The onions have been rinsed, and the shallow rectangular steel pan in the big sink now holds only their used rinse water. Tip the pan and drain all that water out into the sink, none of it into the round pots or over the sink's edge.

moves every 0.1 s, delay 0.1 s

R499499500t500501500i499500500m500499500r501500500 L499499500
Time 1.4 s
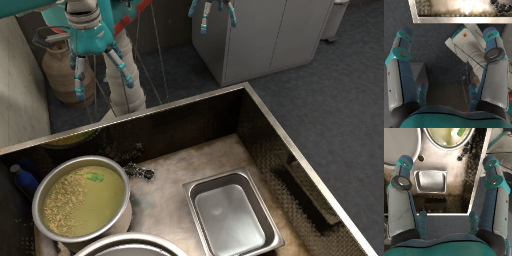C551 R452610377499600501541500591126t500427623i572500623m500572623r428500623e382573374 L518630466500600499459500409126t500573623i573500623m500427623r427500623e533580537

R504504502t500509500i491500500m500491500r509500500
R513512505499500499500t500512500i488500500m500488500r512500500
R524522508498501499500t500511500i489500500m500489500r511500500e526526488
R532529511497501499500t500508499i490500499m500490499r510500499e533525489
R536532514496500498500t500506500i489500500m500489500r511500500e537527491
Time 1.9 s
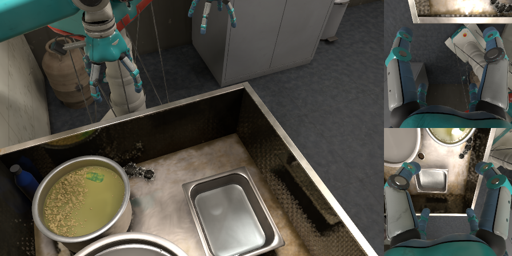C551 R460618379500600499542501591107t500440623i560500624m500560624r440500624e389581370 L518630466500600500459500409126t500573623i573500623m500427623r427500623e533580537

R537534514496500498500t500505500i489500500m500489500r511500500e538528494
R537534513496501498500t500505500i495500500m500495500r505500500e537521497
R537534513496501498500t500507500i496500500m500496500r504500500e536522500
R537534513497501498500t500499500e537526503 L500498501
R536534513497501498500t500504500i486500499m500486499r514500499
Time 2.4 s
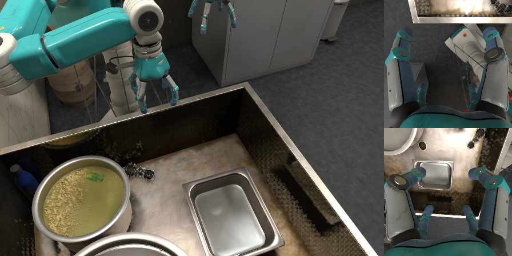C551 R481637386502600491542507590087t500449623i549500623m500549623r451500623e410595367 L518630466500600499459499409126t500573623i573500623m500427623r427500623e533581537

R535534513496501498500t500501500i499500500m500499500r501500500
R536534513496500498500t500505500i495500500m500495500r505500500
R535535513496500498500i505500500m500505500r495500500
R534536513496501498500
R533537513496501498500
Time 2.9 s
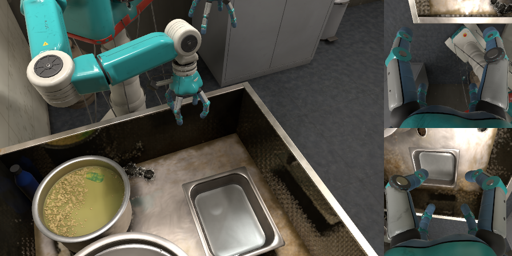C551 R501657393505599484543512589079t500452623i545500623m500545623r455500623e430609373 L518630466500600499459500409126t500573623i573500623m500427623r427500623e533581537

R532538512496501498500
R530540511496500498500
R528542510496500498500
R523544509496501498500
R518546507495501498500
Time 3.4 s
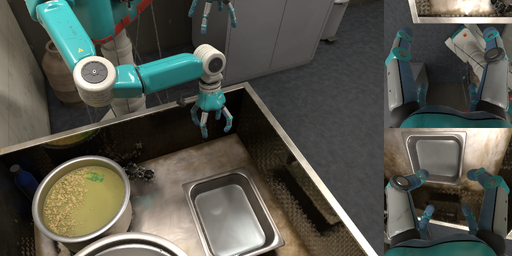C551 R518680398507597477545518588081t500452623i547500623m500547623r453500623e446621384 L518630466500600499459500409126t500573623i573500623m500427623r427500623e533581537

R511549505495501497500
R504551502496501497500
R499545501496500498500
R498535501497500498500
R499521501498500499500
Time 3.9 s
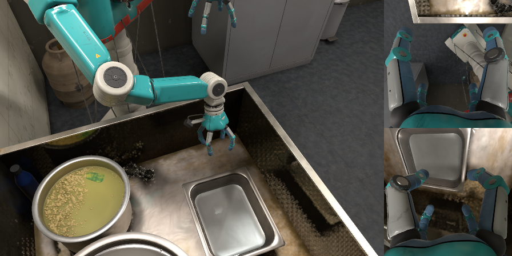C551 R523706400510594469546524586081t500452623i547500623m500547623r453500623e451633395 L518630466500600500459500409126t500573623i573500623m500427623r427500623e533581537

R499508500
hold
R499498500
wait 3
R499497501
hold
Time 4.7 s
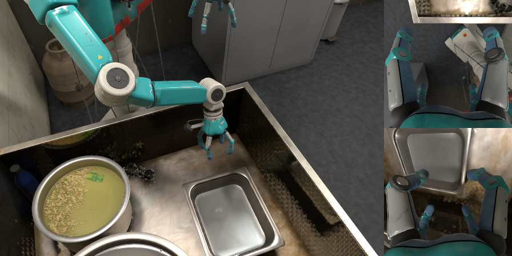C551 R522710400510594468546524585081t500452623i547500623m500547623r453500623e451636397 L518630466500600500459500409126t500573623i573500623m500427623r427500623e533581537

R499497500
hold
hold
R499499500
R499504500e499506501 L499503500e500504500
R499512500e499516502 L499511500e501512500
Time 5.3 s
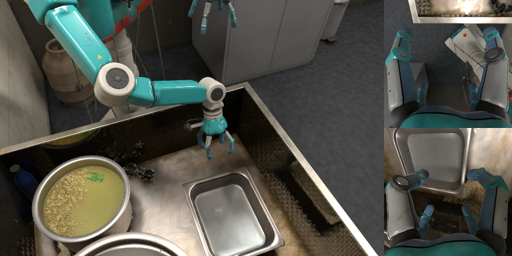C551 R522710400510594468546524585081t500452623i547500623m500547623r453500623e451635397 L518630466500600499459500409126t500573623i573500623m500427623r427500623e533581537

R499519501e498524502 L499519500e501519500
R499524501e498528503 L500524501e502522500
R499523501e499527502 L500523501e502522500
R499521500e499525501 L499521500e502522500
R500518500e499523500 L499518500e502520499
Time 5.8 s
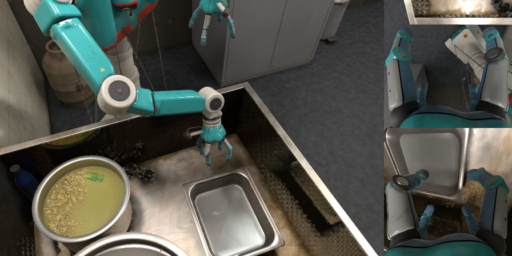C551 R522721400510594468546524585081t500452623i547500623m500547623r453500623e450648398 L518641466500600500459500409126t500573623i573500623m500427623r427500623e534590537

R499518501e500523500 L499518500e502520499
R499517500e499523499 L499517501e502520500
R499517499e499523499 L499517501e502520500
R500516500e499523499 L499516500e502518499
R500510500e499521497 L499510500e502515499
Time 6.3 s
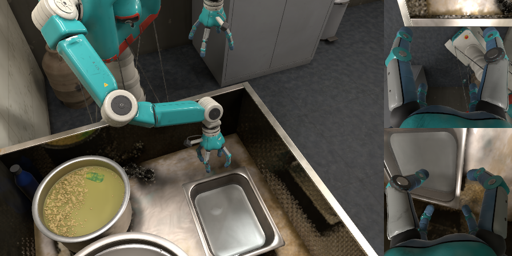C551 R522732400510594468546524585081t500452623i547500623m500547623r453500623e450660398 L518652466500600500459500409126t500573623i573500623m500427623r427500623e535601537

R500502500e499512498
hold
hold
hold
hold
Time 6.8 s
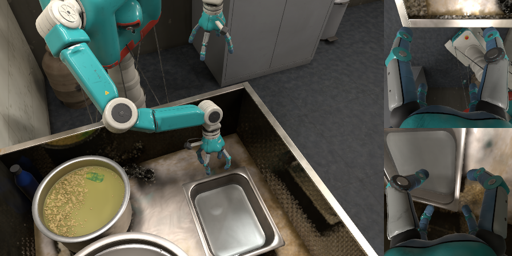C551 R522735400511594468546524585081t500452623i547500623m500547623r453500623e449666397 L518655466500600499459499409126t500573623i573500623m500427623r427500623e536605537

R502514503t500505500i495500500m500495500r505500500
R505529505
R506538503t500505500i495500500m500495500r505500500
R505540499t500505500i495500500m500495500r505500500
R504534495t500505500i495500500m500495500r505500500
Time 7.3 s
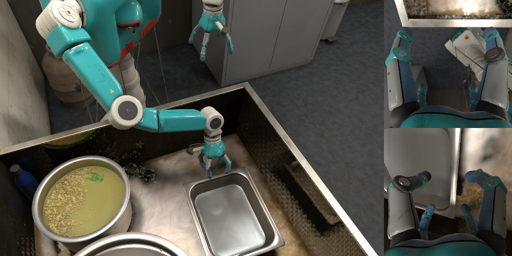C551 R524746401510594468546524585073t500457623i543500623m500543623r457500623e453669404 L518655466500600499459500409126t500573623i573500623m500427623r427500623e536605537

R503526494t500505500i495500500m500495500r505500500
R501519494t500505500i495500500m500495500r505500500
R500513496t500506500i495500500m500495500r505500500
R500505498t500506500i495500500m500495500r505500500
R500500499t500506500i495500500m500495500r505500500
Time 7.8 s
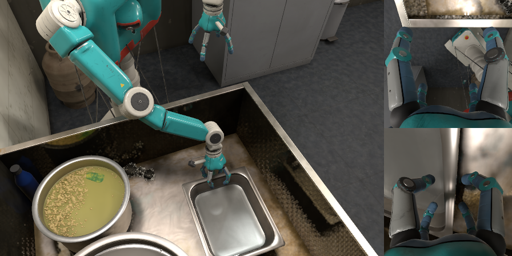C551 R526760398511594468546524585058t500465624i536500623m500536623r464500623e459671416 L518655466500600500459500409126t500573623i573500623m500427623r427500623e536605537

Rt500506500i495500500m500495500r505500500
Rt500506500i495500500m500495500r505500500
Rt500506500i495500500m500495500r505500500
Rt500506500i495500500m500495500r505500500
Rt500506500i495500500m500495500r505500500
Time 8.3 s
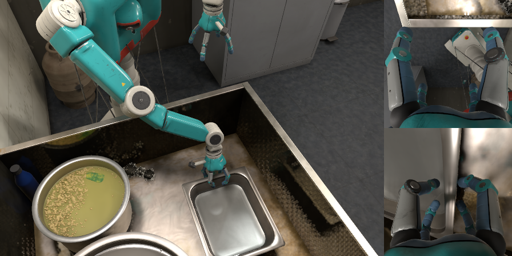C551 R526761397511594467546524585042t500474623i530500623m500529623r470500623e459671416 L518655466500600499459499409126t500573623i573500623m500427623r427500623e536605537

Rt500506500i495500500m500495500r505500500
Rt500506500i495500500m500495500r505500500
Rt500506500i495500500m500495500r505500500
Rt500506500i495500500m500495500r505500500
Rt500506500i495500500m500495500r505500500
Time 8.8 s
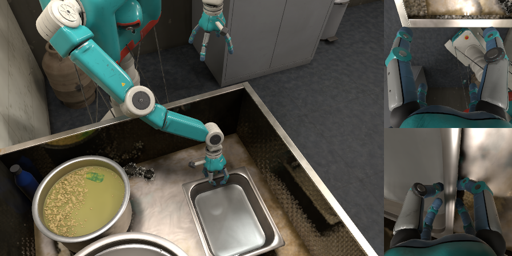C551 R526761397511594467546524585026t500483624i523500623m500523623r477500623e459671416 L518655466500600500459500409126t500573623i573500623m500427623r427500623e536605537

Rt500501500i495500500m500495500r505500500
Rt500500499i495500500m500495500r505500500
Ri495500500m500494500r505500500
Ri494500500m500494500r506500500
Ri494500500m500494500r506500500
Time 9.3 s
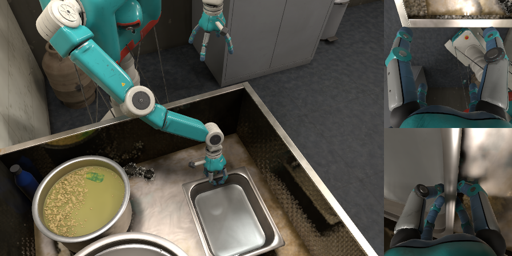C551 R526761397511594467546524585017t500485624i516500623m500516623r484500623e459671416 L518655466500600499459500409126t500573623i573500623m500427623r427500623e536605537

Ri494500500m500494500r501500500
Ri494500500m500494500r500500499
Ri494500500m500494500
Ri494500499m500493499
Rt500505498i493500496m500493496r509500497
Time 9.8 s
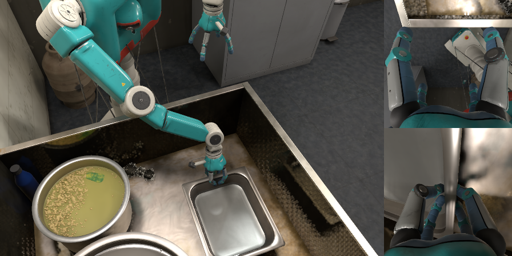C551 R526761397511594467546524585010t500485623i508500624m500508624r485500624e459671416 L518655466500600500459500409126t500573623i573500623m500427623r427500623e536605537

Rt500511494i485500489m500484489r517500491
Rt500516491i478500483m500478483r524500485
Rt500517489i475500480m500475479r526500482
R500496502t500517489i473500478m500472477r527500480
R500488502t500519488i471500475m500470474r529500478e498495488
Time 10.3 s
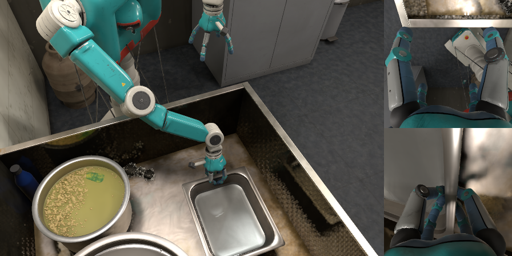C551 R526761397511594468546524585004t500489622i506500622m500506623r489500622e459671416 L518655466500600500459500409126t500573623i573500623m500427623r427500623e536605537

R501477501t500520487i469500473m500469472r530500476
R501466499m500469473
R500461500t500520486r530501476
R500456500
R500459500
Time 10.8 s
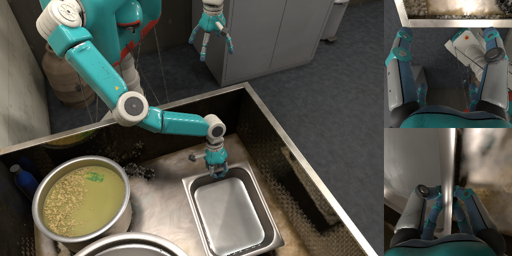C551 R526747398510595469546523586005t500488623i506500623m500506623r488500623e455667405 L518655466500600500459500409126t500573623i573500623m500427623r427500623e536605537

R500473500498501499500r532501474
hold
R501494500495501498500
R500495500493501497500t500523484m500470474r533501473
hold
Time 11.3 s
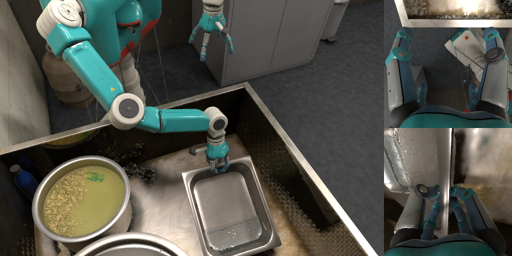C551 R526739398510595471546522586007t500486623i506500623m500506623r487500624e454664400 L518655466500600500459500409126t500573623i573500623m500427623r427500623e536605537

hold
hold
hold
R500495500
R500495499i469500472m500471475r533501473
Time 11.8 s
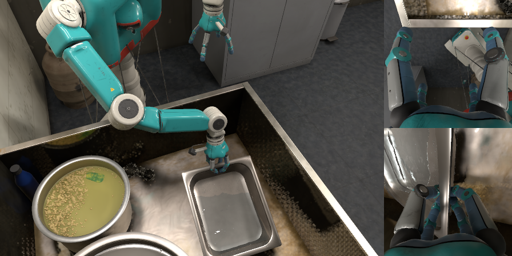C551 R526740398510595470547522586007t500486623i507500623m500506623r487500624e453664400 L518655466500600500459500409126t500573623i573500623m500427623r427500623e536605537

R500495500493500498500
R500495501492500498500
hold
R500494500494501498500m500471476r534501472
hold
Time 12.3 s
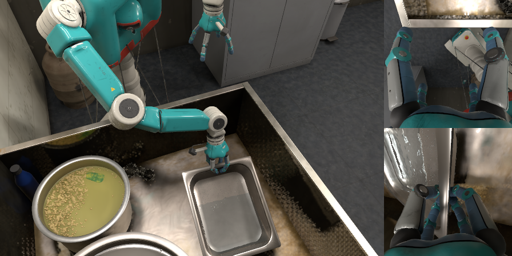C551 R526740398510594469547523585007t500486623i507500622m500506623r487500624e454664400 L518655466500600500459500409126t500573623i573500623m500427623r427500623e536605537

hold
hold
Ri468500472m499471477r534501472
R499494501
R499487501497500499500
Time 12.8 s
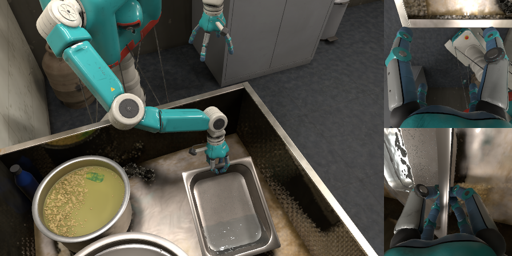C551 R526739397510595469547523585007t500486623i507500622m500506623r487500624e454664400 L518655466500600500459500409126t500573623i573500623m500427623r427500623e536605537

R498479500501500500500t500524483m499472478
R498471499504500502500
R498466498506500503500
R498464498507500503500
R497466498507500503500
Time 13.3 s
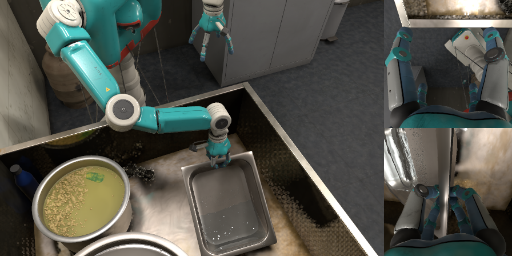C551 R525728397505599486546510588007t500486623i507500622m500506623r487500624e452660395 L518655466500600500459500409126t500573623i573500623m500427623r427500623e536605537

R497467498507500503500m499472479
R497469498507500503500
R497472498507500503500
R498475498508500503500m499473479r534500471
R499477498508500503500
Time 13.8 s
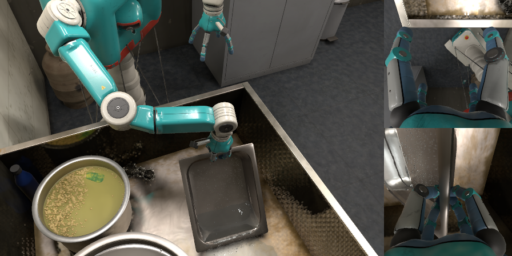C551 R524714397496599513546490588007t500486623i507500622m500506623r487500624e453653390 L518655466500600500459500409126t500573623i573500623m500427623r427500623e536605537

R498479499508501503500m499473479
R498481499508502503500i468500471m499473479
R497483498508503503500m499473480
R498484498509505502500m499473480
R498486498509506502500m499474480
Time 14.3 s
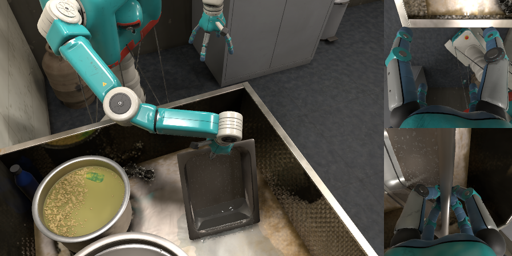C551 R522706396490593536551473582006t500487622i507500622m500506623r487500624e456649391 L518655466500600500459500409126t500573623i573500623m500427623r427500623e536605537

R498487498509507502500m499474480
R497488499509508502500m499474480
R497488499509509501500m499474481
R497488498509509501500t500522485m499474481
R498488498509509501500m499474481r533501472
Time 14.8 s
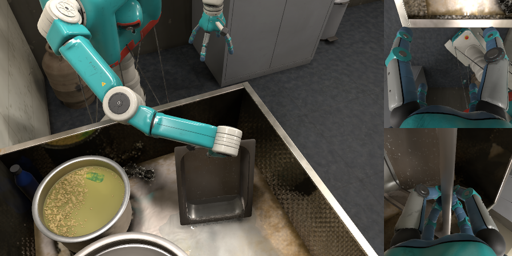C551 R521700396495582557563459565005t500488622i506500622m500506623r488500623e457648391 L518655466500600500459500409126t500573623i573500623m500427623r427500623e536605537

R498489498509509501500i467500470m499474481r533501472
R497489498509509500500m499474481r533501472
R497489499510509499500m499474481r533501472
R497489499510509499500m499474481r532501472
R497489498510509499500m499474481r532501473
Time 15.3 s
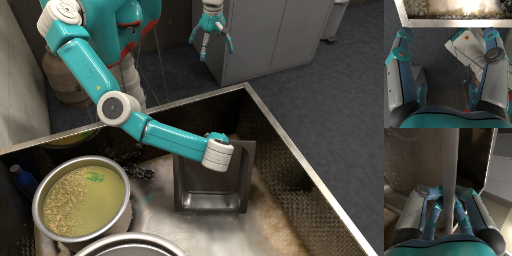C551 R521696396506568573573447543004t500489622i506500622m500506623r489500623e453650389 L518655466500600500459500409126t500573623i573500623m500427623r427500623e536605537

R497489499510510498500m499474481r532501473
R497490499510510498500i468501469m499474481r532501473
R497490499510509498500i467501469m499473480r531501473
R498490499510508497500i468501469m499474481r531501474
R497492499511509496500i467501469m499473480r531502474
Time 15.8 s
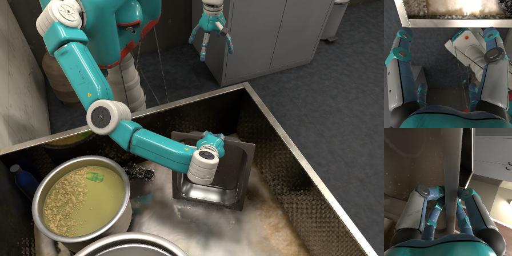C551 R520691395522551583576438518003t500489621i506500622m500506623r490500622e446655386 L518655466500600500459500409126t500573623i573500623m500427623r427500623e536605537

R497492500511508496500t500519486i467501469m499474480r531502474
R497493500511507496500i467501469m499474480r531502474
R498494500512507495500i467501469m499474480r531502474
R497497500512507495500t500519487i467501469m499474481r531502474
R497497500512505494500i467502468m499474480r531502474
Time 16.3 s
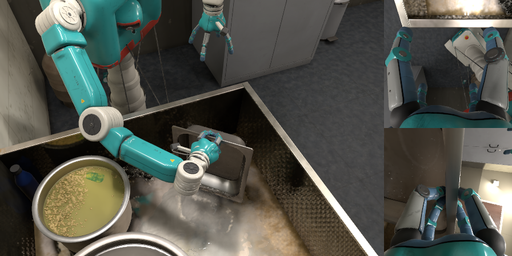C551 R520689395538530587572431492003t500490621i506500622m500506623r490500622e439662387 L518655466500600500459500409126t500573623i573500623m500427623r427500623e536605537

R498497501511503495500i467502468m499474480r531502474
R499498501510502496500i467502468m499474481r531502474
R499498500507501496500i467502468m499474481r531502474
R499497500505500497500i467502468m499474481r531503474
R499497501505500498500i467502468m499474481r531503474
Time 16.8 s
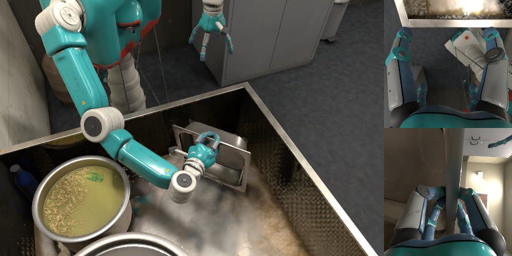C551 R519689395544512589565428477003t500490621i506500622m500506623r490500622e438665389 L518655466500600500459500409126t500573623i573500623m500427623r427500623e536605537

Ri467502468m499474481r531503475
R499498501501500500500i467502468m499474481r531503474
Ri467502467m499474481r531503474
R499497501501500500500i467502467m499474481r531503474
R498497501502500500500i467502467r531503474
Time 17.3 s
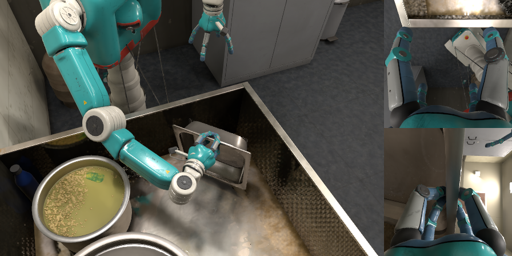C551 R519689395544509589565428475003t500490621i506500622m500506623r490500622e440665390 L518655466500600500459500409126t500573623i573500623m500427623r427500623e536605537

R498497501503500500500t500518488i467503467r531503474
Ri467503467r531503474
Ri467503467r531503474
Ri467503467r531504475
R499497500i467503467r531504475
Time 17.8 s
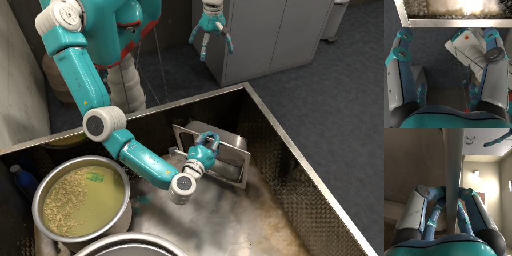C551 R519688395544508589566429474003t500490621i506500622m500506623r490500622e440665390 L518655466500600500459500409126t500573623i573500623m500427623r427500623e536605537

R499497501i467503466r531504474
R498497502i467503466r531504474
Ri466503466r531504474
Ri466503466m500474480r531504474
Ri466503465r531504474
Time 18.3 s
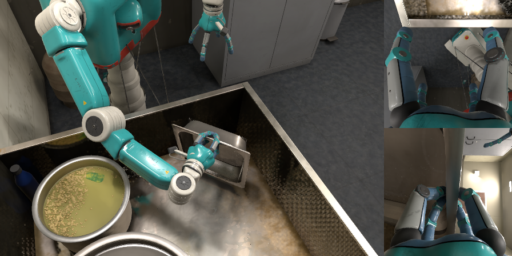C551 R519689395544508589566429474003t500490621i506500622m500506623r490500622e439666390 L518655466500600500459500409126t500573623i573500623m500427623r427500623e536605537

Ri466503465r531504474
R499497501499499500500i466503465r531504474
R500496501496499502500i466503465r531504474
R500495500491498504500i466503465r531504474
R500495500487496506500t500517489i466503465r531504474
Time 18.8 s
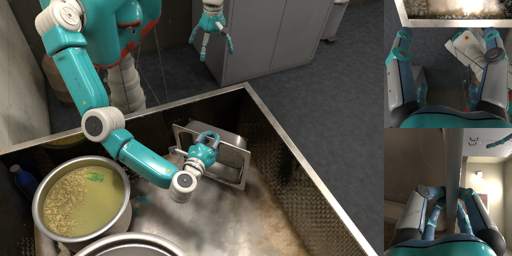C551 R519688395543514589568430478003t500490621i506500622m500506623r490500622e439665390 L518655466500600500459500409126t500573623i573500623m500427623r427500623e536605537

R501496501486494506500i466503465r531504474
R501498502486492505500i466503465m500473480r531504474
R501499501486491504500i466503464r531504474
R501500501487491504500i466503464r531504474
R501502501487490504500i466503464r531505475
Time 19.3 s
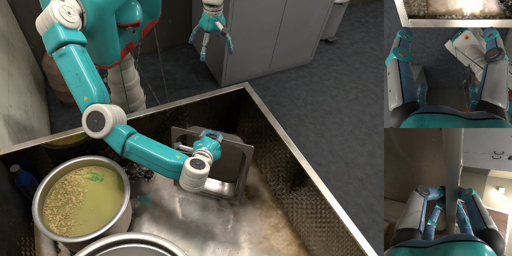C551 R520689395528542587576435507003t500489621i506500622m500506623r490500622e442658386 L518655466500600500459500409126t500573623i573500623m500427623r427500623e536605537

R502504502486489503500i466503464r531505475
R502504502486489502500i466503464r531505475
R501505501487488502500i466503464r531505475
R501505501487488501500i466503464r530505475
R502505502486489500500i466503464r531505475
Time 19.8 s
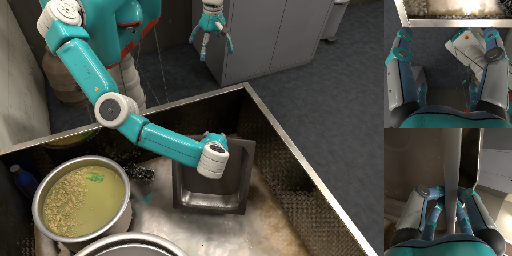C551 R520694396507563577574445538003t500489621i506500622m500506623r490500622e452650388 L518655466500600500459500409126t500573623i573500623m500427623r427500623e536605537

R502505502486489500500i466503463r531505474
R502506502486489499500i466504463m500476483r531505475
R502507502486489499500i466504463r531505475
R502507502485489498500i466504463r531505475
R502507502484490497500i466504463r531505474e500504502
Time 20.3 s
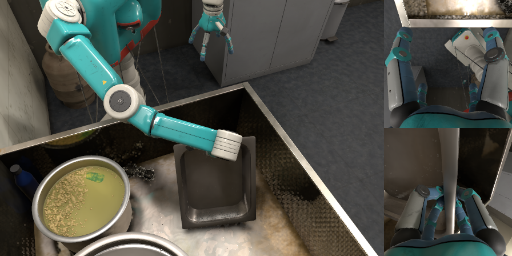C551 R521700396493581559563458565004t500489622i506500622m500506623r489500623e457647391 L518655466500600500459500409126t500573623i573500623m500427623r427500623e536605537

R502508501484491497500i465504463r531505474e498506501
R502509502484492496500i465504463r531505474e496505498
R502510502483493495500i465504463r532505474
R501513502482495495500i465504463r532505474
R501516502482497495500i465504463r532505474
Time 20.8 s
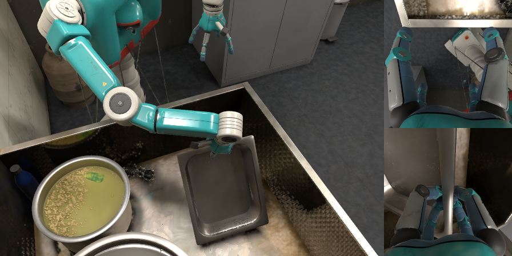C551 R523707397491594532549476584005t500488622i506500622m500506623r489500623e456649391 L518655466500600500459500409126t500573623i573500623m500427623r427500623e536605537

R503518502482498494500i466504463r532505473
R503520502482500494500i465504463m500476483r532505473
R502522503482500494500i465504463r532505473
R502525503481500493500i466504463r532505473
R502530503482500493500i465504463r533505473
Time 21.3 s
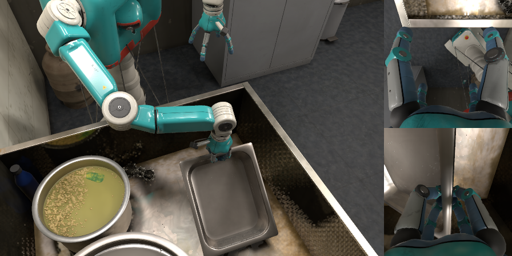C551 R524720397500600501545500589005t500487623i506500622m500506623r488500623e453654391 L518655466500600500459500409126t500573623i573500623m500427623r427500623e536605537

R502535503483500494500i465504463r533505472
R501540502485501495500i465504463r533505472
R502545502486501496500i465504463r533505472
R501544501488500496500i465504463r533505472
R500539501489500496500i465504463r533505472
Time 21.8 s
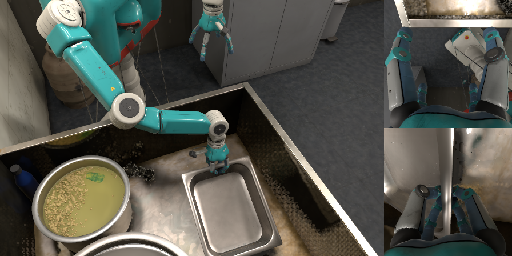C551 R526744398508597476546518587005t500488623i506500622m500506623r488500623e454664400 L518655466500600500459500409126t500573623i573500623m500427623r427500623e536605537

R500531501492500497500i465504463m500477484r533505472
R499523501i465504463r532505473
R499515500i465504463r532506473
R499510500498500500500i465504463r532506473
R499505500i465504463r531506474
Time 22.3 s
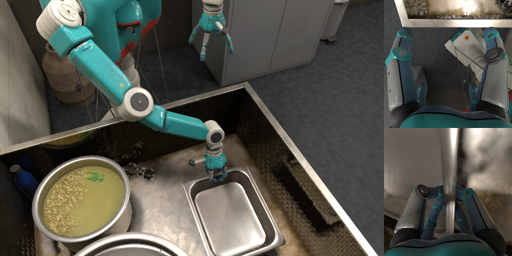C551 R526758398511594468547524585004t500489622i506500622m500506623r489500622e458669412 L518655466500600500459500409126t500573623i573500623m500427623r427500623e536605537

Ri465504463r531506474
Rt500517489i465504463r531506474
Ri465504463r531506474
Ri465504463r531506474
Ri465504463r531506474
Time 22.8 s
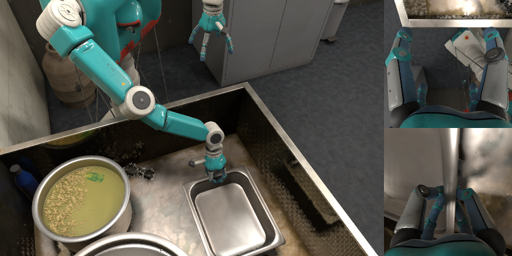C551 R526760398510594467547524585004t500489622i506500622m500506623r490500622e459670414 L518655466500600500459500409126t500573623i573500623m500427623r427500623e536605537

Ri465504463r531506474
R501498500i465504463r531506474
Ri465504463r531506474
Ri465504463r531506474
Ri465504462r531506474
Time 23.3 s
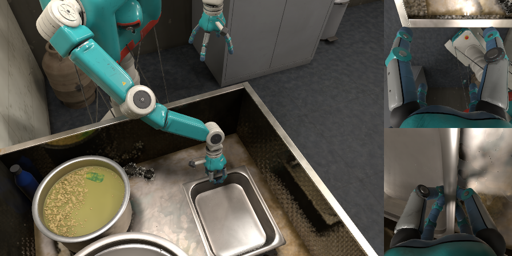C551 R526760397510594467547524585004t500489622i506500622m500506623r490500622e460670415 L518655466500600500459500409126t500573623i573500623m500427623r427500623e536605537

Ri465504462r531506474
Ri465504462r531506474
Ri465504462r531507474
R500499500500500500500t500509495i479502484m500488493r518502489
R500500500t500499500i499500500m500499500r501500500
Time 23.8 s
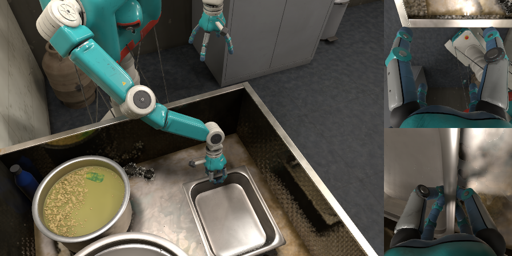C551 R526760397510594468547524585004t500489622i506500622m500506623r490500622e460670415 L518655466500600500459500409126t500573623i573500623m500427623r427500623e536605537

Rt500498500i501500500m500501500r499500500
R499499500t500497500i503500500m500503500r497500500
Rt500497500i503500499m500503499r497500499
Rt500492500i511500500m500511499r492500499
Rt500483501i522500500m500524499r483500500
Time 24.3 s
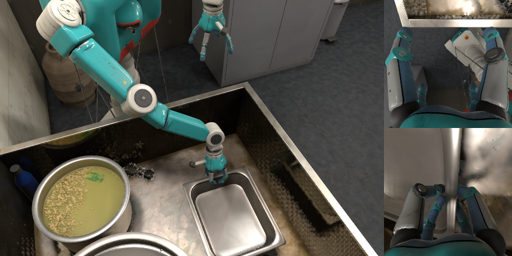C551 R526760397510594467547524585012t500485622i509500622m500510623r486500623e460670416 L518655466500600499459499409126t500573623i573500623m500427623r427500623e536605537

Rt500477501i527500501m500527500r477500501
Rt500473501i529500501m500529500r473500501
Rt500473500i529500501m500528500r472500500
Rt500474500i529500500m500528500r471500500
Rt500476500i529500500m500529500r471500500
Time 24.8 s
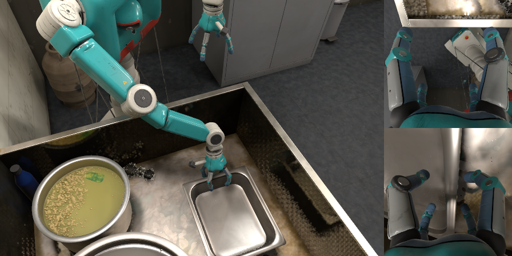C551 R526760397510594467547524585084t500449624i546500624m500547624r453500624e460670416 L518655466500600499459500409126t500573623i573500623m500427623r427500623e536605537

R499494501t500483499i521500499m500522499r479500499
R499485504t500491500i513500499r488500499
R498476506t500495499
R497468507m500501500
R497460506t500499500
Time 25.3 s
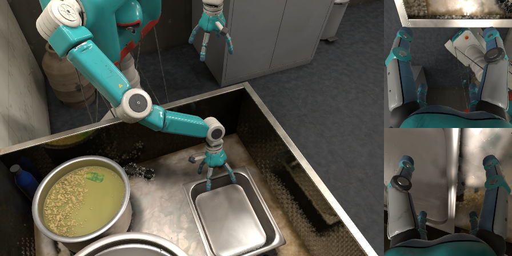C551 R526753399510594467547524585126t500428623i573500623m500573623r427500623e457669410 L518655466500600499459499409126t500573623i573500623m500427623r427500623e536605537

R498453505
R499448503500500499500
R499446502
R500451501
R500460501
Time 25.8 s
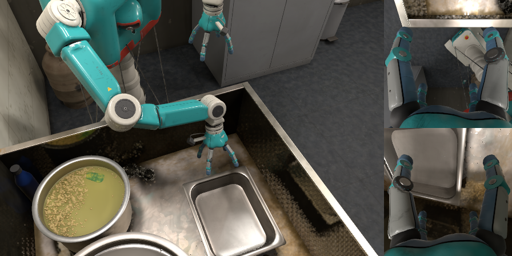C551 R525727401511594467547524585126t500427623i573500623m500573623r427500623e452661396 L518655466500600500459500409126t500573623i573500623m500427623r427500623e536605537

R500473500
R499488500
hold
hold
hold
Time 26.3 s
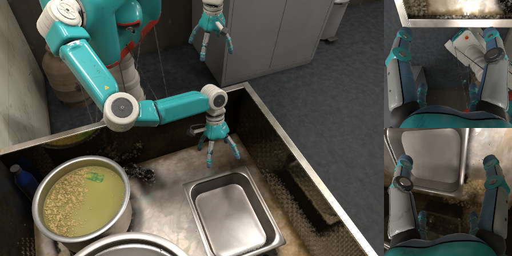C551 R525718401511594467547524585126t500427624i573500623m500573623r427500623e452657392 L518655466500600500459500409126t500573623i573500623m500427623r427500623e536605537

hold
hold
hold
hold
hold
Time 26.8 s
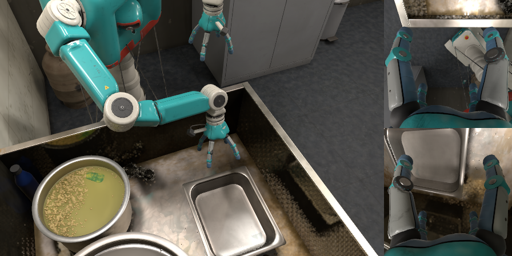C551 R525719401511594467547524585126t500427624i573500623m500573623r427500623e452657392 L518655466500600499459499409126t500573623i573500623m500427623r427500623e536605537

hold
hold
hold
hold
hold
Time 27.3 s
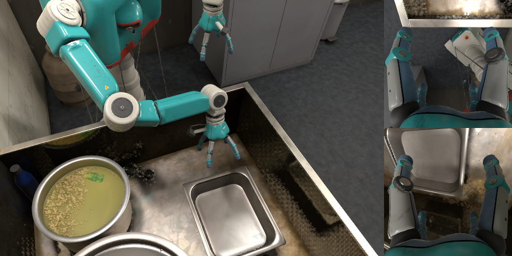C551 R525719401511594467547524585126t500427624i573500623m500573623r427500623e452657392 L518655466500600499459500409126t500573623i573500623m500427623r427500623e536605537

hold
hold
hold
hold
hold
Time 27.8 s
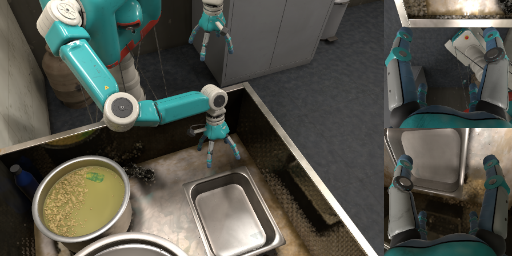C551 R525719401511594467547524585126t500427624i573500623m500573623r427500623e452657392 L518655466500600499459500409126t500573623i573500623m500427623r427500623e536605537

done
